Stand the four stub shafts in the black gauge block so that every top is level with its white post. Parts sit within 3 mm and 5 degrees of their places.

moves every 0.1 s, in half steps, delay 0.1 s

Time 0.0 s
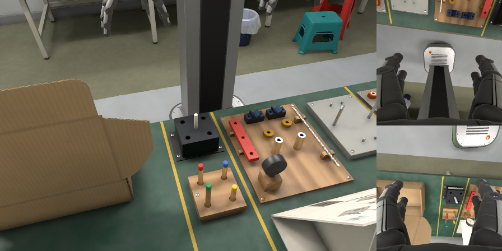C546 R466581418500600500594500534126t518426647i518574647m482574647r482426647e489545486 L567581442500600500406500466126t518574647i518426647m482426647r482574647e582543513

R500498502 L500498502
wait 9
B504499500
B515497500
L502500502 B529494500
B540492500
B545491500
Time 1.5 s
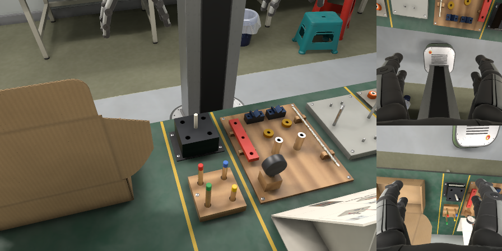C546 R467580412500600499594500534126t518426647i518574647m482574647r482426647e490545481 L568580437500600499406500466126t518574647i518426647m482426647r482574647e583543508

B544492499
B537493499
B525495500
hold
hold
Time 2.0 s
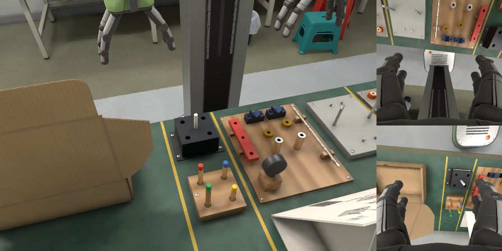C546 R470581389500600501594500534126t518426647i518574647m482574647r482426647e493545461 L571581414500600501406500466126t518574647i518426647m482426647r482574647e586543488

hold
hold
hold
hold
hold
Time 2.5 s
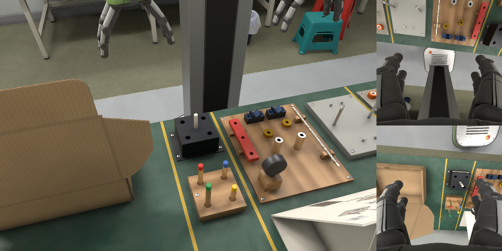C546 R470580393500600500594500534126t518426647i518574647m482574647r482426647e492545461 L571580417500600500406500466126t518574647i518426647m482426647r482574647e586543488

hold
hold
hold
R502498504
R515508493502502500500t500506500i500494500m500494500r500506500
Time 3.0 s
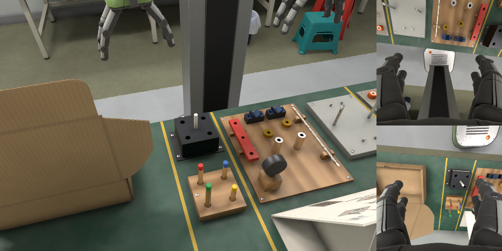C546 R470580392500600500594500534126t518426647i518574647m482574647r482426647e493545460 L571581417500600500406500466126t518574647i518426647m482426647r482574647e586543488

R530520481504504502500t500512500i500489500m500489500r500511500
R549532467t500511500i500489500m500489500r500511500
R566542460502504502500t500509499i500490499m500490499r500511499e508520475
R576548457502504502500t500506500i500489500m500489500r500511500e509512471
R580548456502504500500t500505500i500489500m500489500r500511500e513506467
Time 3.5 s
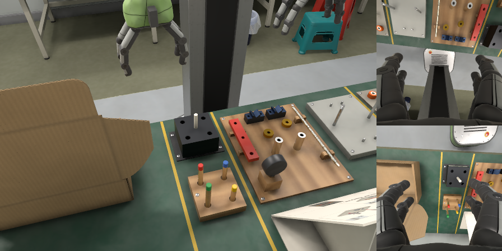C546 R481588385499600503595500531102t518440647i518559647m482559647r482441647e493549456 L571581416500600500406500466126t518574647i518426647m482426647r482574647e586543487

R580548454502504500500t500506500i500488500m500488500r500512500e514510460
R580548454502506500500t500507500i500490500m500490500r500509500
R572546459502506500500t500508500i500496500m500496500r500504500
R563538464500504500500t500508500i500497500m500497500r500503500
R546528474500504500500t500499500i500494500m500494500r500506500
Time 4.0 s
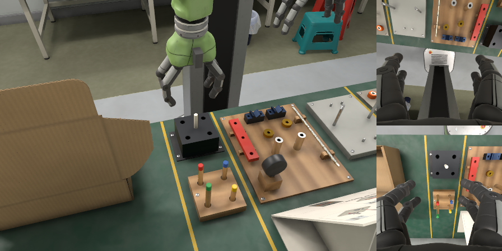C546 R500601373498600507596500527079t518451647i518546647m482546647r482454647e497552446 L571581416500600500406500466126t518574647i518426647m482426647r482574647e586543487

R529516483502504500500t500510500i500478497m500478497r500523497
R514506495t500502500i500500499m500500499r500499500
Rt500506500i500496500m500496500r500504500
Rt500499500i500511501m500511501r500489501
Rt500499500
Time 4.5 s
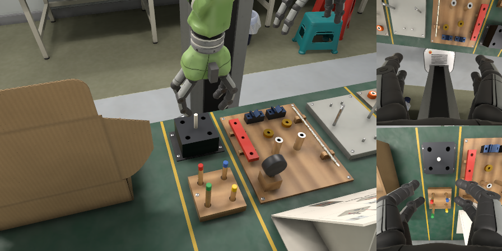C546 R506604370498600508597500525064t518457647i518537646m482537646r482463647e499553440 L571581416500600500406500466126t518574647i518426647m482426647r482574647e586543488

hold
Ri500503500m500503500r500497500
R501502492496498498500t500505493i500495492m500495492r500504492
R504506478490496497500t500509488i500489485m500489485r500511485
R506514455485492495500t500511485i500489485m500489485r500511485
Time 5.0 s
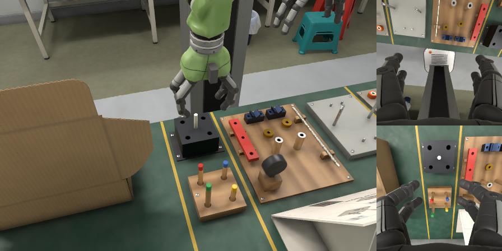C546 R506605368498600507597500526064t518459643i518539643m482539643r482460643e499554440 L571581416500600500406500466126t518574647i518426647m482426647r482574647e586543487

R506522431485490495500t500510490i500490491m500490491r500510491
R508530413485490493500t500507495i500490497m500490497r500510497
R509532405483490494500i500494499m500494499r500507499
R509532405481492494500t500503500i500495500m500495500r500506500
R507532407481492494500t500505500i500496500m500496500r500504500
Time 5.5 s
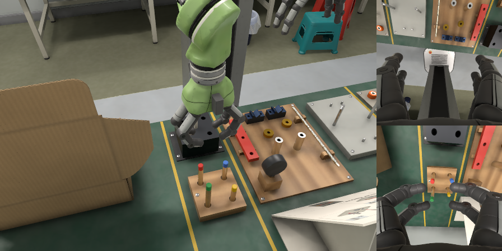C546 R508612348503600495594499534036t518472631i518525631m482525631r482476631e500556430 L571581416500600500406500466126t518574647i518426647m482426647r482574647e586543488

R508534415481490494500t500503500i500499500m500499500r500501500
R507538427481490494500t500506498i500494497m500494497r500506497
R505536447481490494500t500501500i500499500m500499500r500501500
R503530472481492494500t500501499i500497499m500497499r500503499
R501520490485494495500t500505498i500491497m500491497r500508497
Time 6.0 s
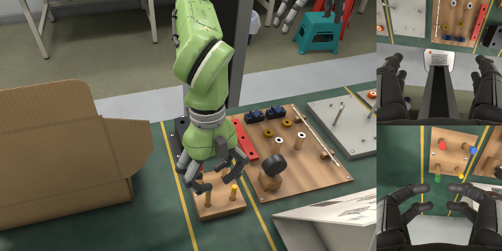C546 R509622328510598481591499542026t518478630i518520630m482520630r482480630e499553417 L571581416500600500406500466126t518574647i518426647m482426647r482574647e586543488

R502508500492496499500t500501500i500499500m500499500r500501500
Rt500500501i500503501m500503501r500497501
Ri500506503m500506503
hold
hold
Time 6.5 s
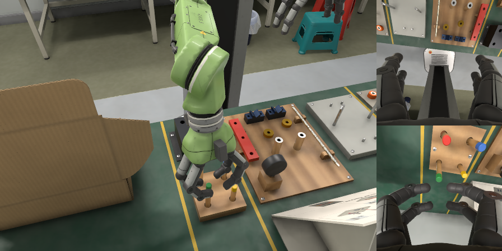C546 R510623327511597477590500544025t518479630i518520630m482520630r482480630e499555419 L571581416500600500406500466126t518574647i518426647m482426647r482574647e586543488

hold
R500496504
hold
hold
hold
R500512504t500505500i500497500m500497500r500502501
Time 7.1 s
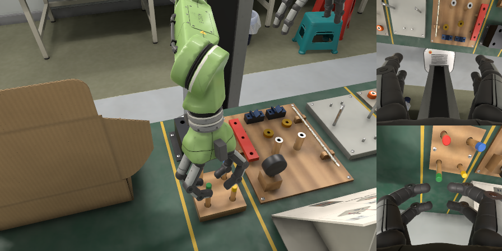C546 R510623327511597476590500544026t518479630i518521631m482521631r482480630e499555419 L571581416500600500406500466126t518574647i518426647m482426647r482574647e586543488

R500526504t500507500i500495500m500495500r500504501
R500532504i500495500m500495500r500505500
R500526502i500495500m500495500r500505500e501494492
R500514502t500502500i500495500m500495500r500505500
Rt500502500i500495500m500495500r500505500
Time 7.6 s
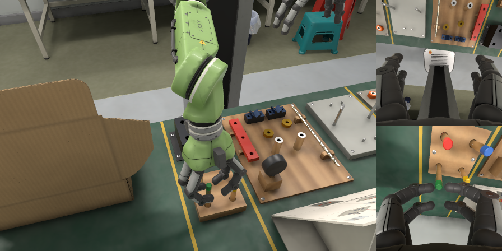C546 R510629327511597477590500544014t518485630i518516631m482516631r482484631e499556418 L571581416500600500406500466126t518574647i518426647m482426647r482574647e586543488

Rt500503500i500495500m500495500r500505500
Rt500503500i500494500m500495500r500505500
Rt500498500i500500499m500495500r500505500
Rm500494500r500505500
Rt500502499i500497498m500499499r500501499
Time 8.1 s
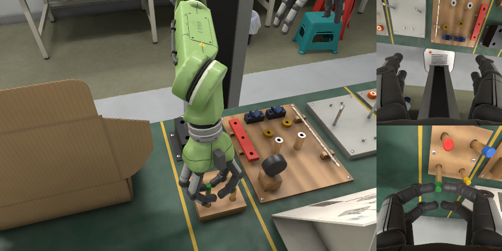C546 R510630327511597477590500544008t518487631i518512632m482509631r482491631e499555418 L571581416500600500406500466126t518574647i518426647m482426647r482574647e586543488

Rt500505498i500493497m500497497r500503497
Rt500507497i500490496m500494495r500506495
Ri500490495r500507496
R502496504t500507496i500490495m500493496
R502490502
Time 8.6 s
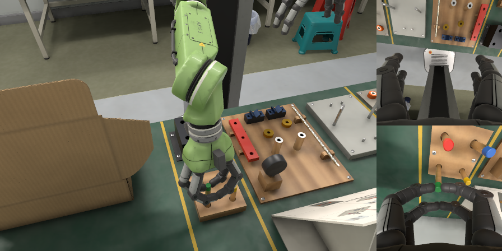C546 R510630327511597477590500544006t518487631i518510631m482506629r482494629e499555418 L571581416500600500406500466126t518574647i518426647m482426647r482574647e586543488

R500478502t500506497
R500464502
R500438504
R501412506
R502402518
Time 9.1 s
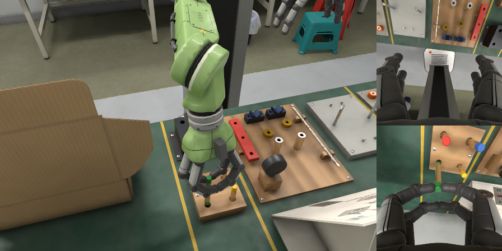C546 R510620328511596476590500544006t518487631i518510631m482506629r482494629e499555420 L571581416500600500406500466126t518574647i518426647m482426647r482574647e586543488

R503406532
R505428558
R508454582
R509478598
R510490604
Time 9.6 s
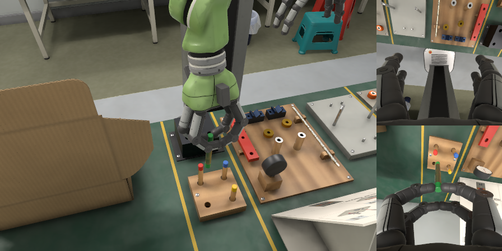C546 R511602341511596476590501544006t518487631i518510631m482506629r482494629e499556430 L571581416500600500406500466126t518574647i518426647m482426647r482574647e586543488

R510500606
R508502606
R508508604
R509516598
R507538574
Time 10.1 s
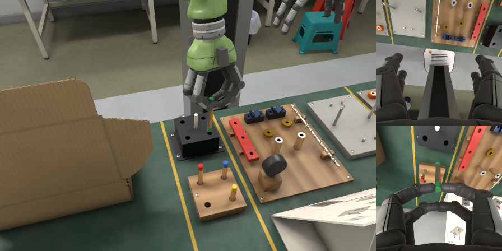C546 R513603367511596476590501544006t518487631i518510631m482506629r482494629e498563454 L571581416500600500406500466126t518574647i518426647m482426647r482574647e586543488

R504554544
R502552520
R501536506
R500516502
R500504502
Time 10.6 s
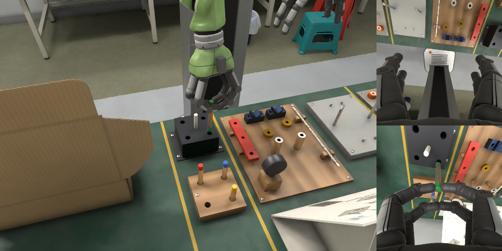C546 R513614375511597477590500544006t518487631i518510631m482506629r482494629e497567465 L571581416500600500406500466126t518574647i518426647m482426647r482574647e586543487

R500498504
hold
hold
R502504502
R504510504
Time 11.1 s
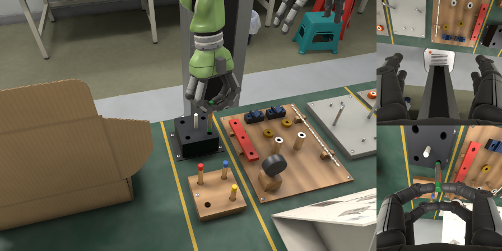C546 R513614375511597476590500544006t518487631i518510631m482506629r482494629e497567465 L571581416500600500406500466126t518574647i518426647m482426647r482574647e586543488

R502514504
R500516504
R500522502
R500528502
R500532502
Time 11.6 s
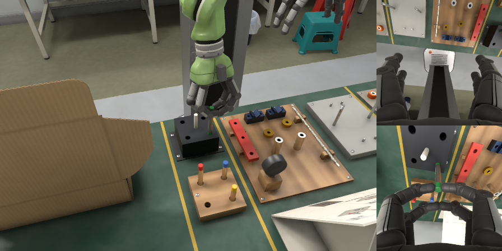C546 R514619375511597477590500544006t518487631i518510631m482506629r482494629e497568466 L571581416500600500406500466126t518574647i518426647m482426647r482574647e586543487

R498534502
R498534502
R498532502
R500524502
R500514504
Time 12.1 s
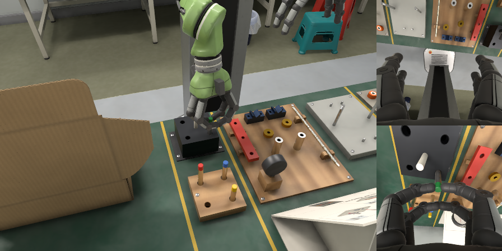C546 R513628375511597477590500544006t518487631i518510631m482506629r482494629e497570466 L571581416500600500406500466126t518574647i518426647m482426647r482574647e586543487

hold
R500500502
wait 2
Rt500505498i500492497m500495498r500505498
R500498502t500502499i500497499m500498499r500502499
Rt500499500i500501500m500501500r500499500
R500498502t500499500
R500496502t500498500i500502500m500502500r500498500
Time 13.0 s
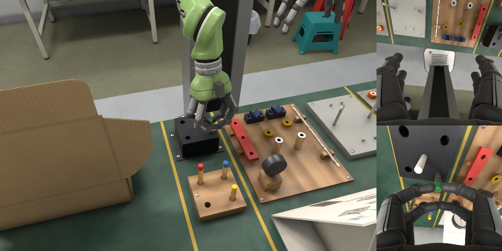C546 R514629375511597477590500544008t518486631i518511631m482507630r482493630e497570466 L571581416500600500406500466126t518574647i518426647m482426647r482574647e586543487

R500494502t500498500i500502500m500502500r500497500
R500484502t500494500i500506499m500507500r500493500
R500472498t500492500i500509500m500512501r500488501
R496458480500496500500t500495500i500507500
R490452459500494500500
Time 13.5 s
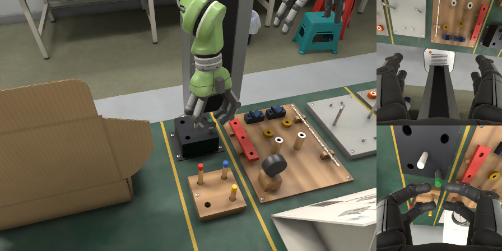C546 R514626375511597477590500544023t518479631i518518631m482516630r482484630e497570466 L571581416500600500406500466126t518574647i518426647m482426647r482574647e586543487

R486466433500492500500t500501499m500503500
R482492417500492500500m500502500
R481506409500492500500r500499500
R480512412500494500500
R483514423500494500500
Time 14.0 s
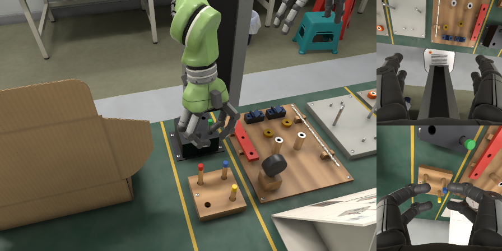C546 R509621355513597478586500550025t518479630i518520631m482521631r482479631e498566448 L571581416500600500406500466126t518574647i518426647m482426647r482574647e586543487

R484514439498492500500
R490514461498492500500
R496514480498492500500
R499510494
hold
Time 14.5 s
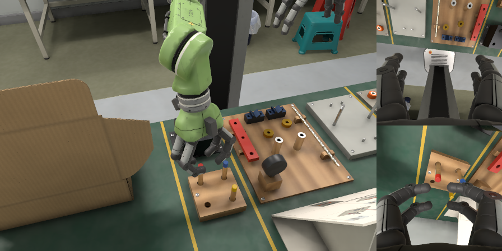C546 R507626343515597479583499556025t518479630i518520631m482521631r482479631e497562433 L571581416500600500406500466126t518574647i518426647m482426647r482574647e586543488

hold
hold
R502510500t500505501i500494500m500495500r500505500
R502524500
R500530502m500495500r500505500
R500526504t500503500i500494500m500495500r500505500
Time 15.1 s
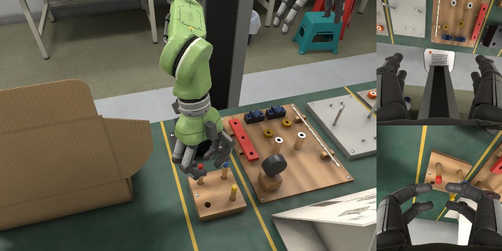C546 R507628342515597479583500556017t518483631i518517631m482518631r482482631e497563433 L571581416500600500406500466126t518574647i518426647m482426647r482574647e586543488

R500514502t500503500i500494500m500495500r500505500
Rt500503500i500494500m500495500r500505500
Rt500504500i500494500m500495500r500505500
Rt500499499i500500499m500495500r500505500
Rm500495500r500505500
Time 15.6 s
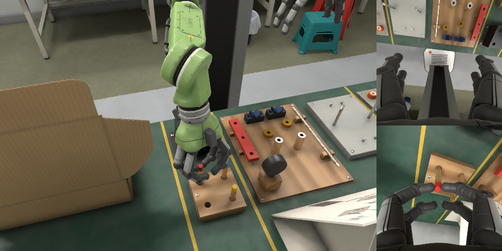C546 R507632342515597479583500556008t518486632i518510632m482511631r482489631e497563433 L571581416500600500406500466126t518574647i518426647m482426647r482574647e586543488

Rm500495500r500505500
Rt500503498i500495498m500498498r500502498
Rt500506498i500492497m500496497r500504497
Rt500505499i500494498m500498498r500502498
hold
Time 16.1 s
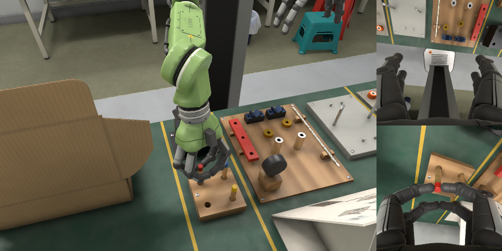C546 R507632342515597479583500556007t518486630i518510631m482507630r482493630e497563433 L571581416500600500406500466126t518574647i518426647m482426647r482574647e586543488

R500496502i500494497m500498498
R500490502r500502498
R500478502m500497498
R500462502t500504498
R500434504r500503499
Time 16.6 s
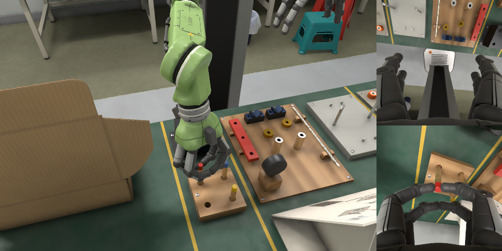C546 R507630342515597479583500556007t518487631i518510631m482506629r482494629e497563433 L571581416500600500406500466126t518574647i518426647m482426647r482574647e586543488

R501408506i500493496m500496498r500504498
R502394516t500505497i500492496
R503398530i500491495m500495497r500505497
R505420556t500506497i500490495m500494497r500506497
R508446580
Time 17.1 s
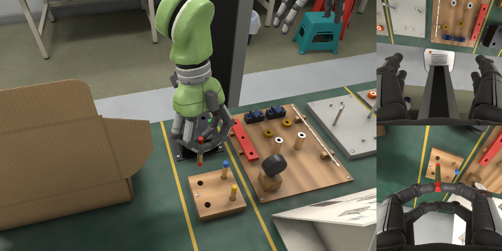C546 R507609345515596478583500556006t518487631i518510631m482506629r482494629e497560436 L571581416500600500406500466126t518574647i518426647m482426647r482574647e586543488

R509472600e502506584 Le500502498
R510490610i500490494
R511500613
R511504612
R510512606
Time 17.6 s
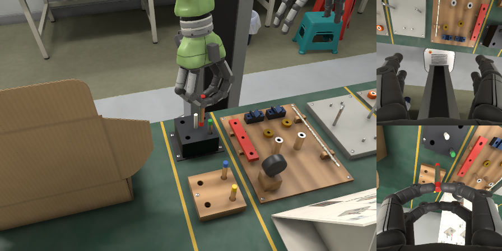C546 R509602369515596478583500556006t518487631i518509631m482506629r482494629e497562457 L571581416500600500406500466126t518574647i518426647m482426647r482574647e586543487

R507528598
R505550570
R504566538
R502560516
R501540506
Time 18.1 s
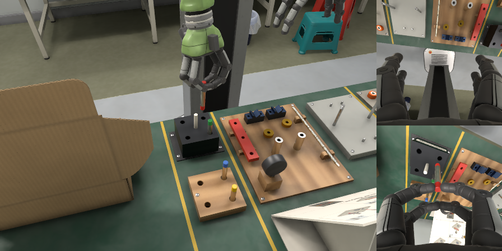C546 R510611389515597478583500556006t518487631i518509631m482506629r482494629e496565478 L571581416500600500406500466126t518574647i518426647m482426647r482574647e586543487

R500518502
hold
hold
hold
R502500504
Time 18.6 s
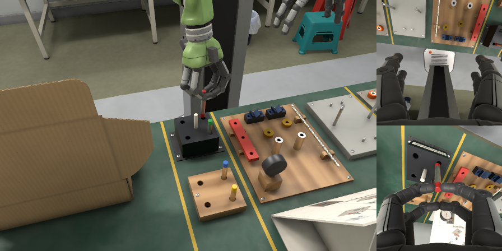C546 R510617390515597479583500556006t518487631i518509631m482506629r482494629e496566479 L571581416500600500406500466126t518574647i518426647m482426647r482574647e586543487

R504502504
R504506504
R502506504
R500510504
R500514502
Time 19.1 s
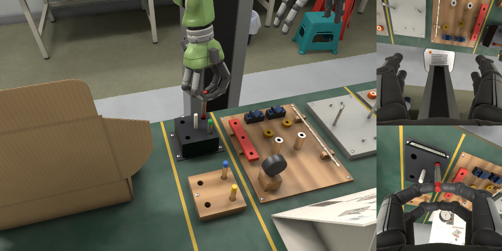C546 R511618390515597479583500556006t518487631i518509631m482506629r482494629e496567480 L571581416500600500406500466126t518574647i518426647m482426647r482574647e586543487

R500524502
R498534502
R498540502
R498538502
R498528502
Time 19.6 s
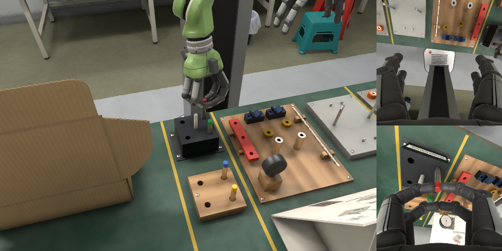C546 R511625390515597479583500556006t518487631i518509631m482506629r482494629e496568480 L571581416500600500406500466126t518574647i518426647m482426647r482574647e586543487

R498516502
R500506502
hold
hold
hold
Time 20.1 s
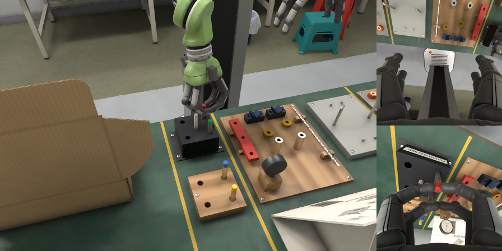C546 R511629390515597478583500556006t518487631i518509631m482506629r482494629e496569480 L571581416500600500406500466126t518574647i518426647m482426647r482574647e586543487

R500500502t500503498i500495497m500497498r500503498
Rt500500501i500499500m500499500r500501500
Rt500499500i500501500m500501500r500499500
R500498502t500498500i500502500m500502500r500498500
R500496502t500498500i500502500m500502500r500498500
R500494502t500497500i500503500m500503500r500497500
R500484502t500492500i500509500m500511501r500489501
R502470498500502500500t500494500m500512501r500488501
R504456478500510500500t500497499i500507499
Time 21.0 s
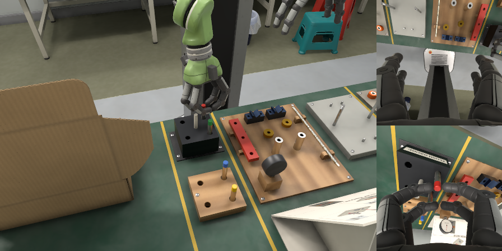C546 R511628390515597479583500556016t518482631i518514631m482511630r482489630e496569480 L571581416500600500406500466126t518574647i518426647m482426647r482574647e586543487

R510452453500520500500
R515468426500524500500
R520492410500526500500
R521504404500526500500
R519508404500526500500
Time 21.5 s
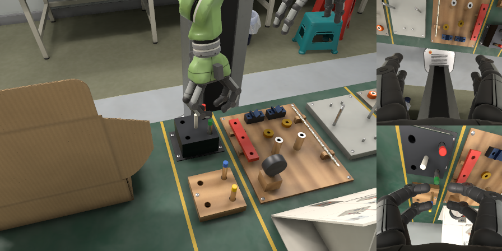C546 R513620376511597477591500542026t518479630i518521630m482520631r482480631e497568466 L571581416500600500406500466126t518574647i518426647m482426647r482574647e586543487

R519510406498526500500
R520512410498526500500
R517518422498524500500
R512522437498524500500
R506524459498526500500
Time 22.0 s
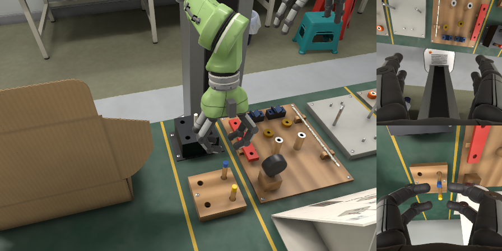C546 R518624351505597475598500520026t518479630i518521630m482520631r482479631e501566443 L571581416500600500406500466126t518574647i518426647m482426647r482574647e586543488

R502522480498524500500
R500514496498516500500
hold
hold
hold
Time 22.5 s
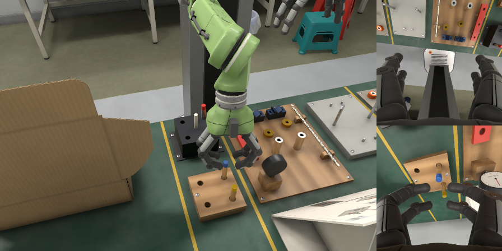C546 R519628345501597474600500503026t518479630i518521630m482520631r482479631e503565437 L571581416500600500406500466126t518574647i518426647m482426647r482574647e586543488

R500512502t500504500i500497500m500497500r500503500
R500526502t500506500i500495500m500495500r500505500
R502532502m500495500r500505500
R502526502t500503500i500495500m500495500r500505500
R500514502t500502500i500495500m500495500r500505500
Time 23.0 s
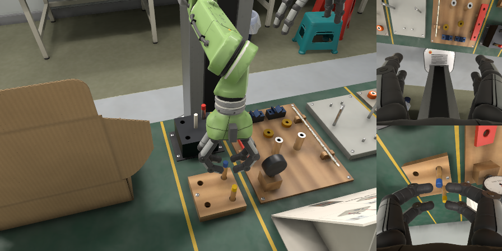C546 R519633345501597474600500504017t518484630i518517630m482517631r482483631e503565437 L571581416500600500406500466126t518574647i518426647m482426647r482574647e586543488

Rt500502500i500495500m500495500r500505500
Rt500503500i500495500m500495500r500505500
Rt500503500i500495500m500495500r500505500
Rt500499500i500501500m500495500r500505500
Ri500501500m500495500r500505500
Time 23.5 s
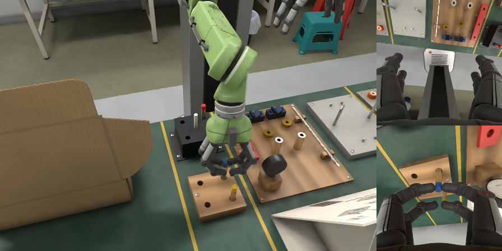C546 R519635345501597474600500504008t518487631i518512631m482510631r482490631e503565437 L571581416500600500406500466126t518574647i518426647m482426647r482574647e586543488

Rt500502499i500497498m500498498r500502498
Rt500505498i500492497m500496497r500504497
Rt500505498i500492496m500495496r500505496
Ri500493497
R500494502t500505498i500493497
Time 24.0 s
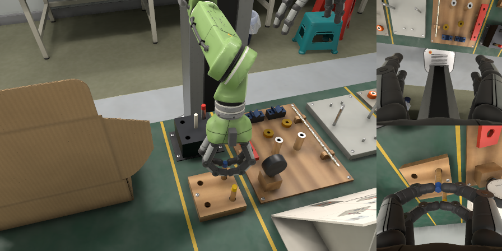C546 R519635345501597474600500504007t518487630i518510630m482506630r482494630e503565437 L571581416500600500406500466126t518574647i518426647m482426647r482574647e586543488

R500490502
R500482502r500505498
R500468502i500492496m500495497r500505497
R498442502
R495418507
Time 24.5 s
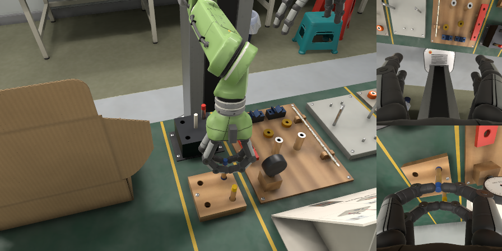C546 R519632345501597474600500504006t518488631i518510631m482506629r482494629e503565438 L571581416500600500406500466126t518574647i518426647m482426647r482574647e586543488

R482416524t500505497m500494497r500506497
R468428539t500506497i500491495m500493497
R453454559
R442478570m500493496
R435496576r500507496
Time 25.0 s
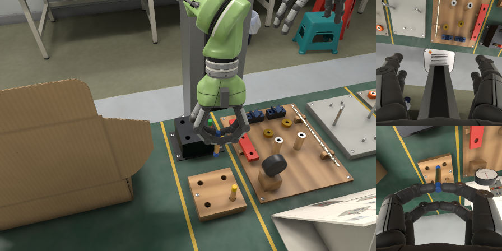C546 R513614352501596473600500504006t518488631i518510631m482506630r482494630e500565445 L571581416500600500406500466126t518574647i518426647m482426647r482574647e586543488

R437502574
R446512565
R459520550
R477526530
R491524513
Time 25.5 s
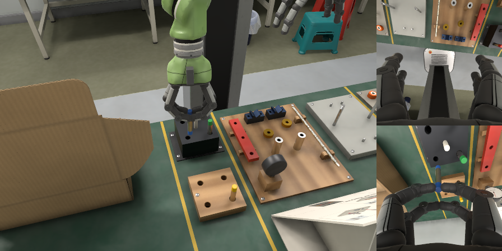C546 R498616369501596473600500504006t518488631i518510631m482506630r482494630e496568462 L571581416500600500406500466126t518574647i518426647m482426647r482574647e586543487

R498514502
hold
hold
hold
R502502504
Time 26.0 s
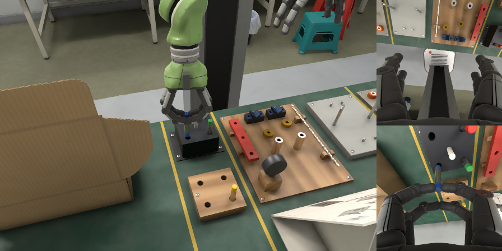C546 R497619370501597474600500504006t518488631i518510631m482506630r482494630e496569463 L571581416500600500406500466126t518574647i518426647m482426647r482574647e586543487

R504508504
R504514504
R502516504
R500520502
R498526502
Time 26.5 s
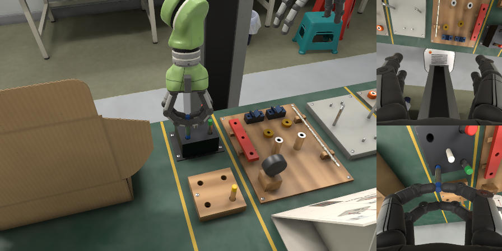C546 R497622371501597474600500504006t518488631i518510631m482506630r482494630e496569464 L571581416500600500406500466126t518574647i518426647m482426647r482574647e586543487

R498528502
R500526504
R500518502
R500514502
hold
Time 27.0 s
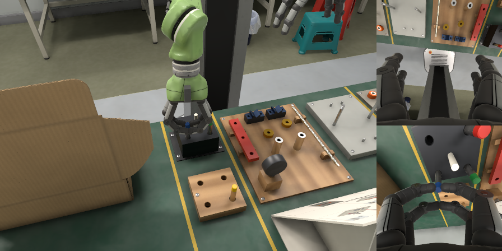C546 R497629371501597474600500504006t518488631i518510631m482506630r482494630e496570464 L571581416500600500406500466126t518574647i518426647m482426647r482574647e586543487

hold
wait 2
Rt500503498i500495498m500497498r500504498
R500498502t500500501i500499500m500499500r500501500
Rt500499500i500501500m500501500r500499500
Rt500498500i500502500m500502500r500498500
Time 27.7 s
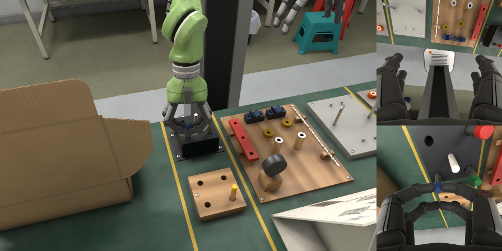C546 R497629371501597474600500504007t518487631i518511631m482506630r482494630e496570464 L571581416500600500406500466126t518574647i518426647m482426647r482574647e586543487

R500498502t500498499i500502499m500502499r500498499
R500494502t500497500i500503500m500503500r500497500
R500480502t500492500i500508500m500511500r500489500
R504468498t500493500i500508500m500512501r500488501
R516456476500502500500t500496500
R530452453500504500500
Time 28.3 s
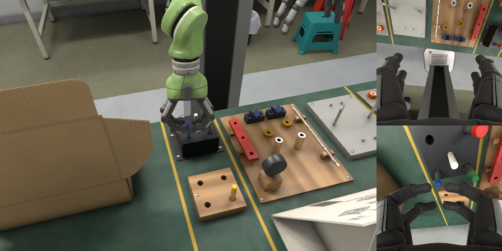C546 R497626371501597474600500504022t518479631i518518631m482516630r482484630e496570464 L571581416500600500406500466126t518574647i518426647m482426647r482574647e586543487

R544468430500506500500m500502500
R553492419500508500500
R556506414500506500500
R556508412500506500500
R554512415500506498500
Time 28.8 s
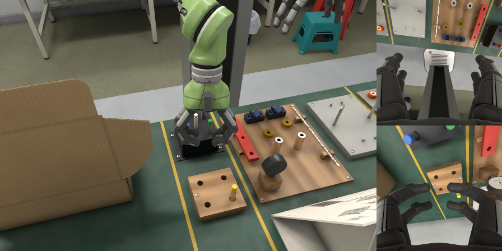C546 R508621353499597474600500499026t518479631i518521631m482521631r482480631e499566445 L571581416500600500406500466126t518574647i518426647m482426647r482574647e586543487

R553516419498506498500
R546526431498506500500
R537534444498506500500
R523536466498506498500
R511530487498506498500
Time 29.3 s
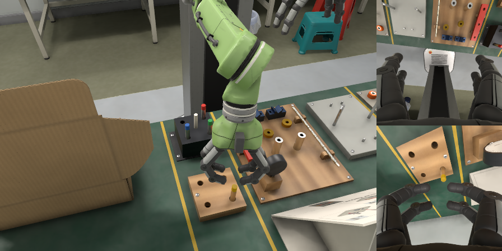C546 R520627333498597475600501493026t518479631i518521631m482521631r482479631e506558424 L571581416500600500406500466126t518574647i518426647m482426647r482574647e586543488

R502518500
hold
hold
hold
R500512502t500504500i500497500m500497500r500503500
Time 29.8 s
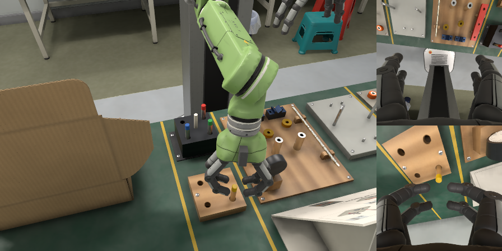C546 R522631331498597474600500490026t518479631i518521631m482521631r482479631e507557421 L571581416500600500406500466126t518574647i518426647m482426647r482574647e586543488

R500524502t500506500i500495500m500495500r500505500
R500530502i500495500m500495500r500505500
R500524502t500504500i500495500m500495500r500505500
R500516504i500495500m500495500r500505500
Rt500503500i500495500m500495500r500505500
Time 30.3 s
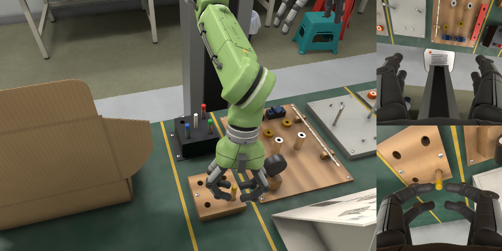C546 R522637331498597474600500490015t518485631i518516631m482516631r482485631e507557420 L571581416500600500406500466126t518574647i518426647m482426647r482574647e586543488

Rt500503500i500495500m500495500r500505500
Rt500504500i500495500m500495500r500505500
Rt500499500i500500499m500495500r500505500
Rt500498499m500495500r500505500
Rt500502498i500496498m500499499r500501499
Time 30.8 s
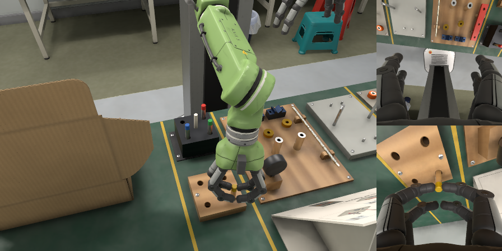C546 R522637331498597474600500490008t518487632i518512632m482508631r482492631e507557420 L571581416500600500406500466126t518574647i518426647m482426647r482574647e586543488

Rt500505498i500493497m500497497r500503497
Rt500507497i500490496m500494495r500506495
R500496502r500507496
R500494502t500506497i500490496m500494497
R500490502i500490495
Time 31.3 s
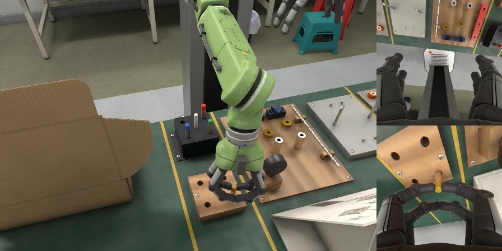C546 R522638331498597474600500490006t518488631i518510631m482506629r482494629e507557420 L571581416500600500406500466126t518574647i518426647m482426647r482574647e586543488

R500476502
R500458502
R498428502
R497406506
R493392515
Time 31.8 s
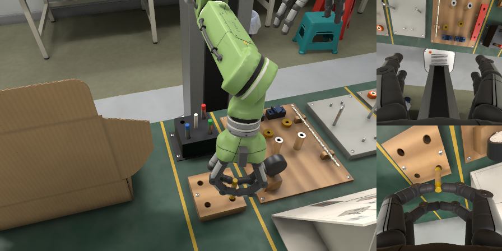C546 R522629331498597474600500490006t518487631i518510631m482506629r482494629e507558422 L571581416500600500406500466126t518574647i518426647m482426647r482574647e586543488

R487396529
R473420555
R459452578
R451478593
R449492597
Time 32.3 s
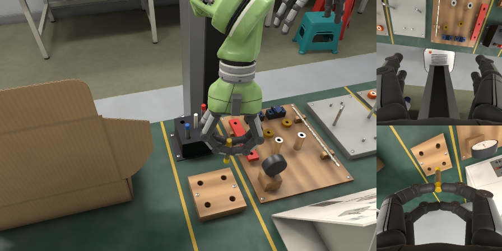C546 R516608341498596473600499491006t518487631i518510631m482506629r482494629e503560433 L571581416500600500406500466126t518574647i518426647m482426647r482574647e586543488

R447500601
R445502602
R447500601
R447502599
R449510597
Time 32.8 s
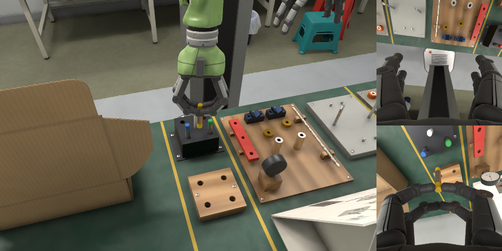C546 R503607366498596473600499490006t518487631i518510631m482506629r482494629e498566457 L571581416500600500406500466126t518574647i518426647m482426647r482574647e586543487

R452524591
R466548565
R481568538
R494562517
R499542506
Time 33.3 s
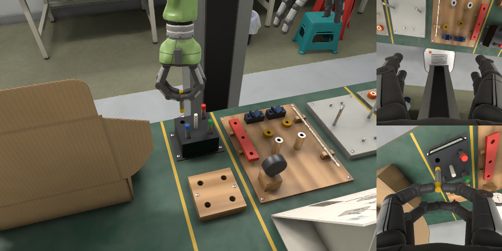C546 R493616385498597474600499491006t518487631i518510631m482506629r482494629e496569477 L571581416500600500406500466126t518574647i518426647m482426647r482574647e586543487

R500520502
hold
hold
hold
R500498502
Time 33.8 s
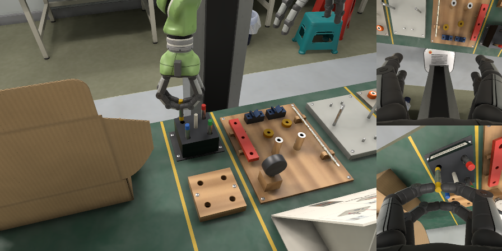C546 R492622385498597474600500490006t518487631i518510631m482506629r482494629e496570478 L571581416500600500406500466126t518574647i518426647m482426647r482574647e586543487

hold
R502500500
R504502500
R504506502
R502508502
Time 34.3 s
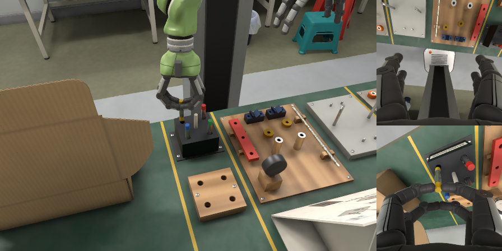C546 R493622385498597474600500490006t518487631i518510631m482506629r482494629e496570478 L571581416500600500406500466126t518574647i518426647m482426647r482574647e586543487

R500510502
R500514502
R500522504
R500528504
R498524504
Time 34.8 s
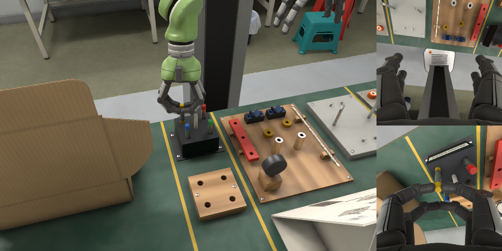C546 R493626385498597474600500490006t518487631i518510631m482506629r482494629e496570478 L571581416500600500406500466126t518574647i518426647m482426647r482574647e586543487

R498514502
R500506504
hold
hold
hold
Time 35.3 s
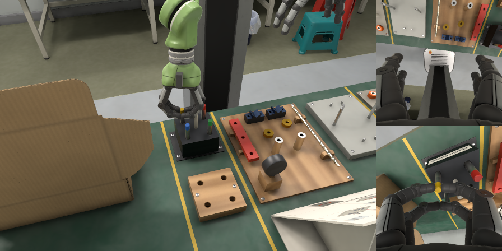C546 R493630385498597474600500490006t518487631i518510631m482506629r482494629e496571478 L571581416500600500406500466126t518574647i518426647m482426647r482574647e586543487

Rt500505498i500493496m500495498r500505498
R500498500t500502499i500497498m500498499r500502499
Rt500499500i500501500m500501500r500499500
R500498502t500498500i500501500
R500496502t500498500i500502500m500502500r500498500
R500492502t500498500i500502500m500503500r500498500
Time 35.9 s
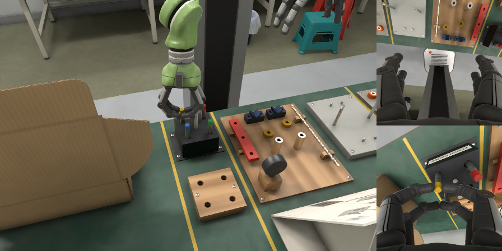C546 R493630385498597474600500490010t518486631i518512631m482507630r482493630e496571478 L571581416500600500406500466126t518574647i518426647m482426647r482574647e586543487

R500482502t500495500i500506500m500507500r500493500
R500468504t500490501i500510500m500513501r500486501
R506440503t500487500i500515500m500518501r500482501
R514418503t500485503i500517502m500520503r500480503
R526416504t500486508i500518509m500520510r500480510
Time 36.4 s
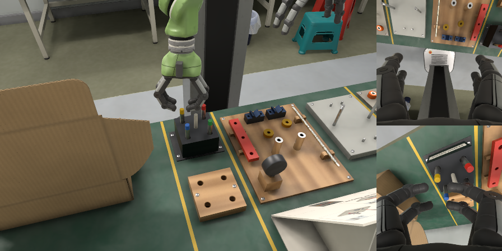C546 R494620385498597474600500490034t518473632i518524631m482523631r482478631e496570478 L571581416500600500406500466126t518574647i518426647m482426647r482574647e586543487

R533428505t500488511i500514510m500515511r500486510
R528448503i500509508r500491508
R518468502
R508484503
R502494502t500498501
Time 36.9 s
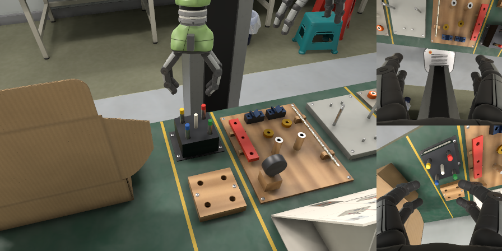C546 R500606386498597474600500490066t518459643i518541642m482541642r482459642e496567476 L571581416500600500406500466126t518574647i518426647m482426647r482574647e586543487

R500498502t500500499
hold
hold
hold
hold
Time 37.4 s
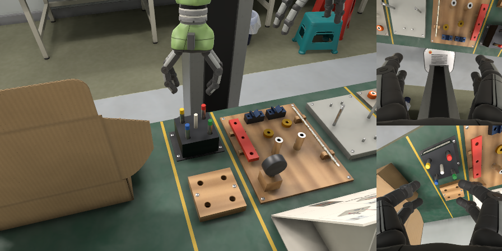C546 R500606386498597474600500490066t518459643i518541642m482541642r482459642e496567476 L571581416500600500406500466126t518574647i518426647m482426647r482574647e586543487

hold
hold
hold
hold
hold
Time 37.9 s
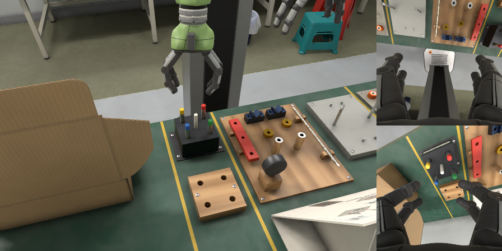C546 R500606386498597474600500490066t518459643i518541642m482541642r482459642e496567476 L571581416500600500406500466126t518574647i518426647m482426647r482574647e586543487

done
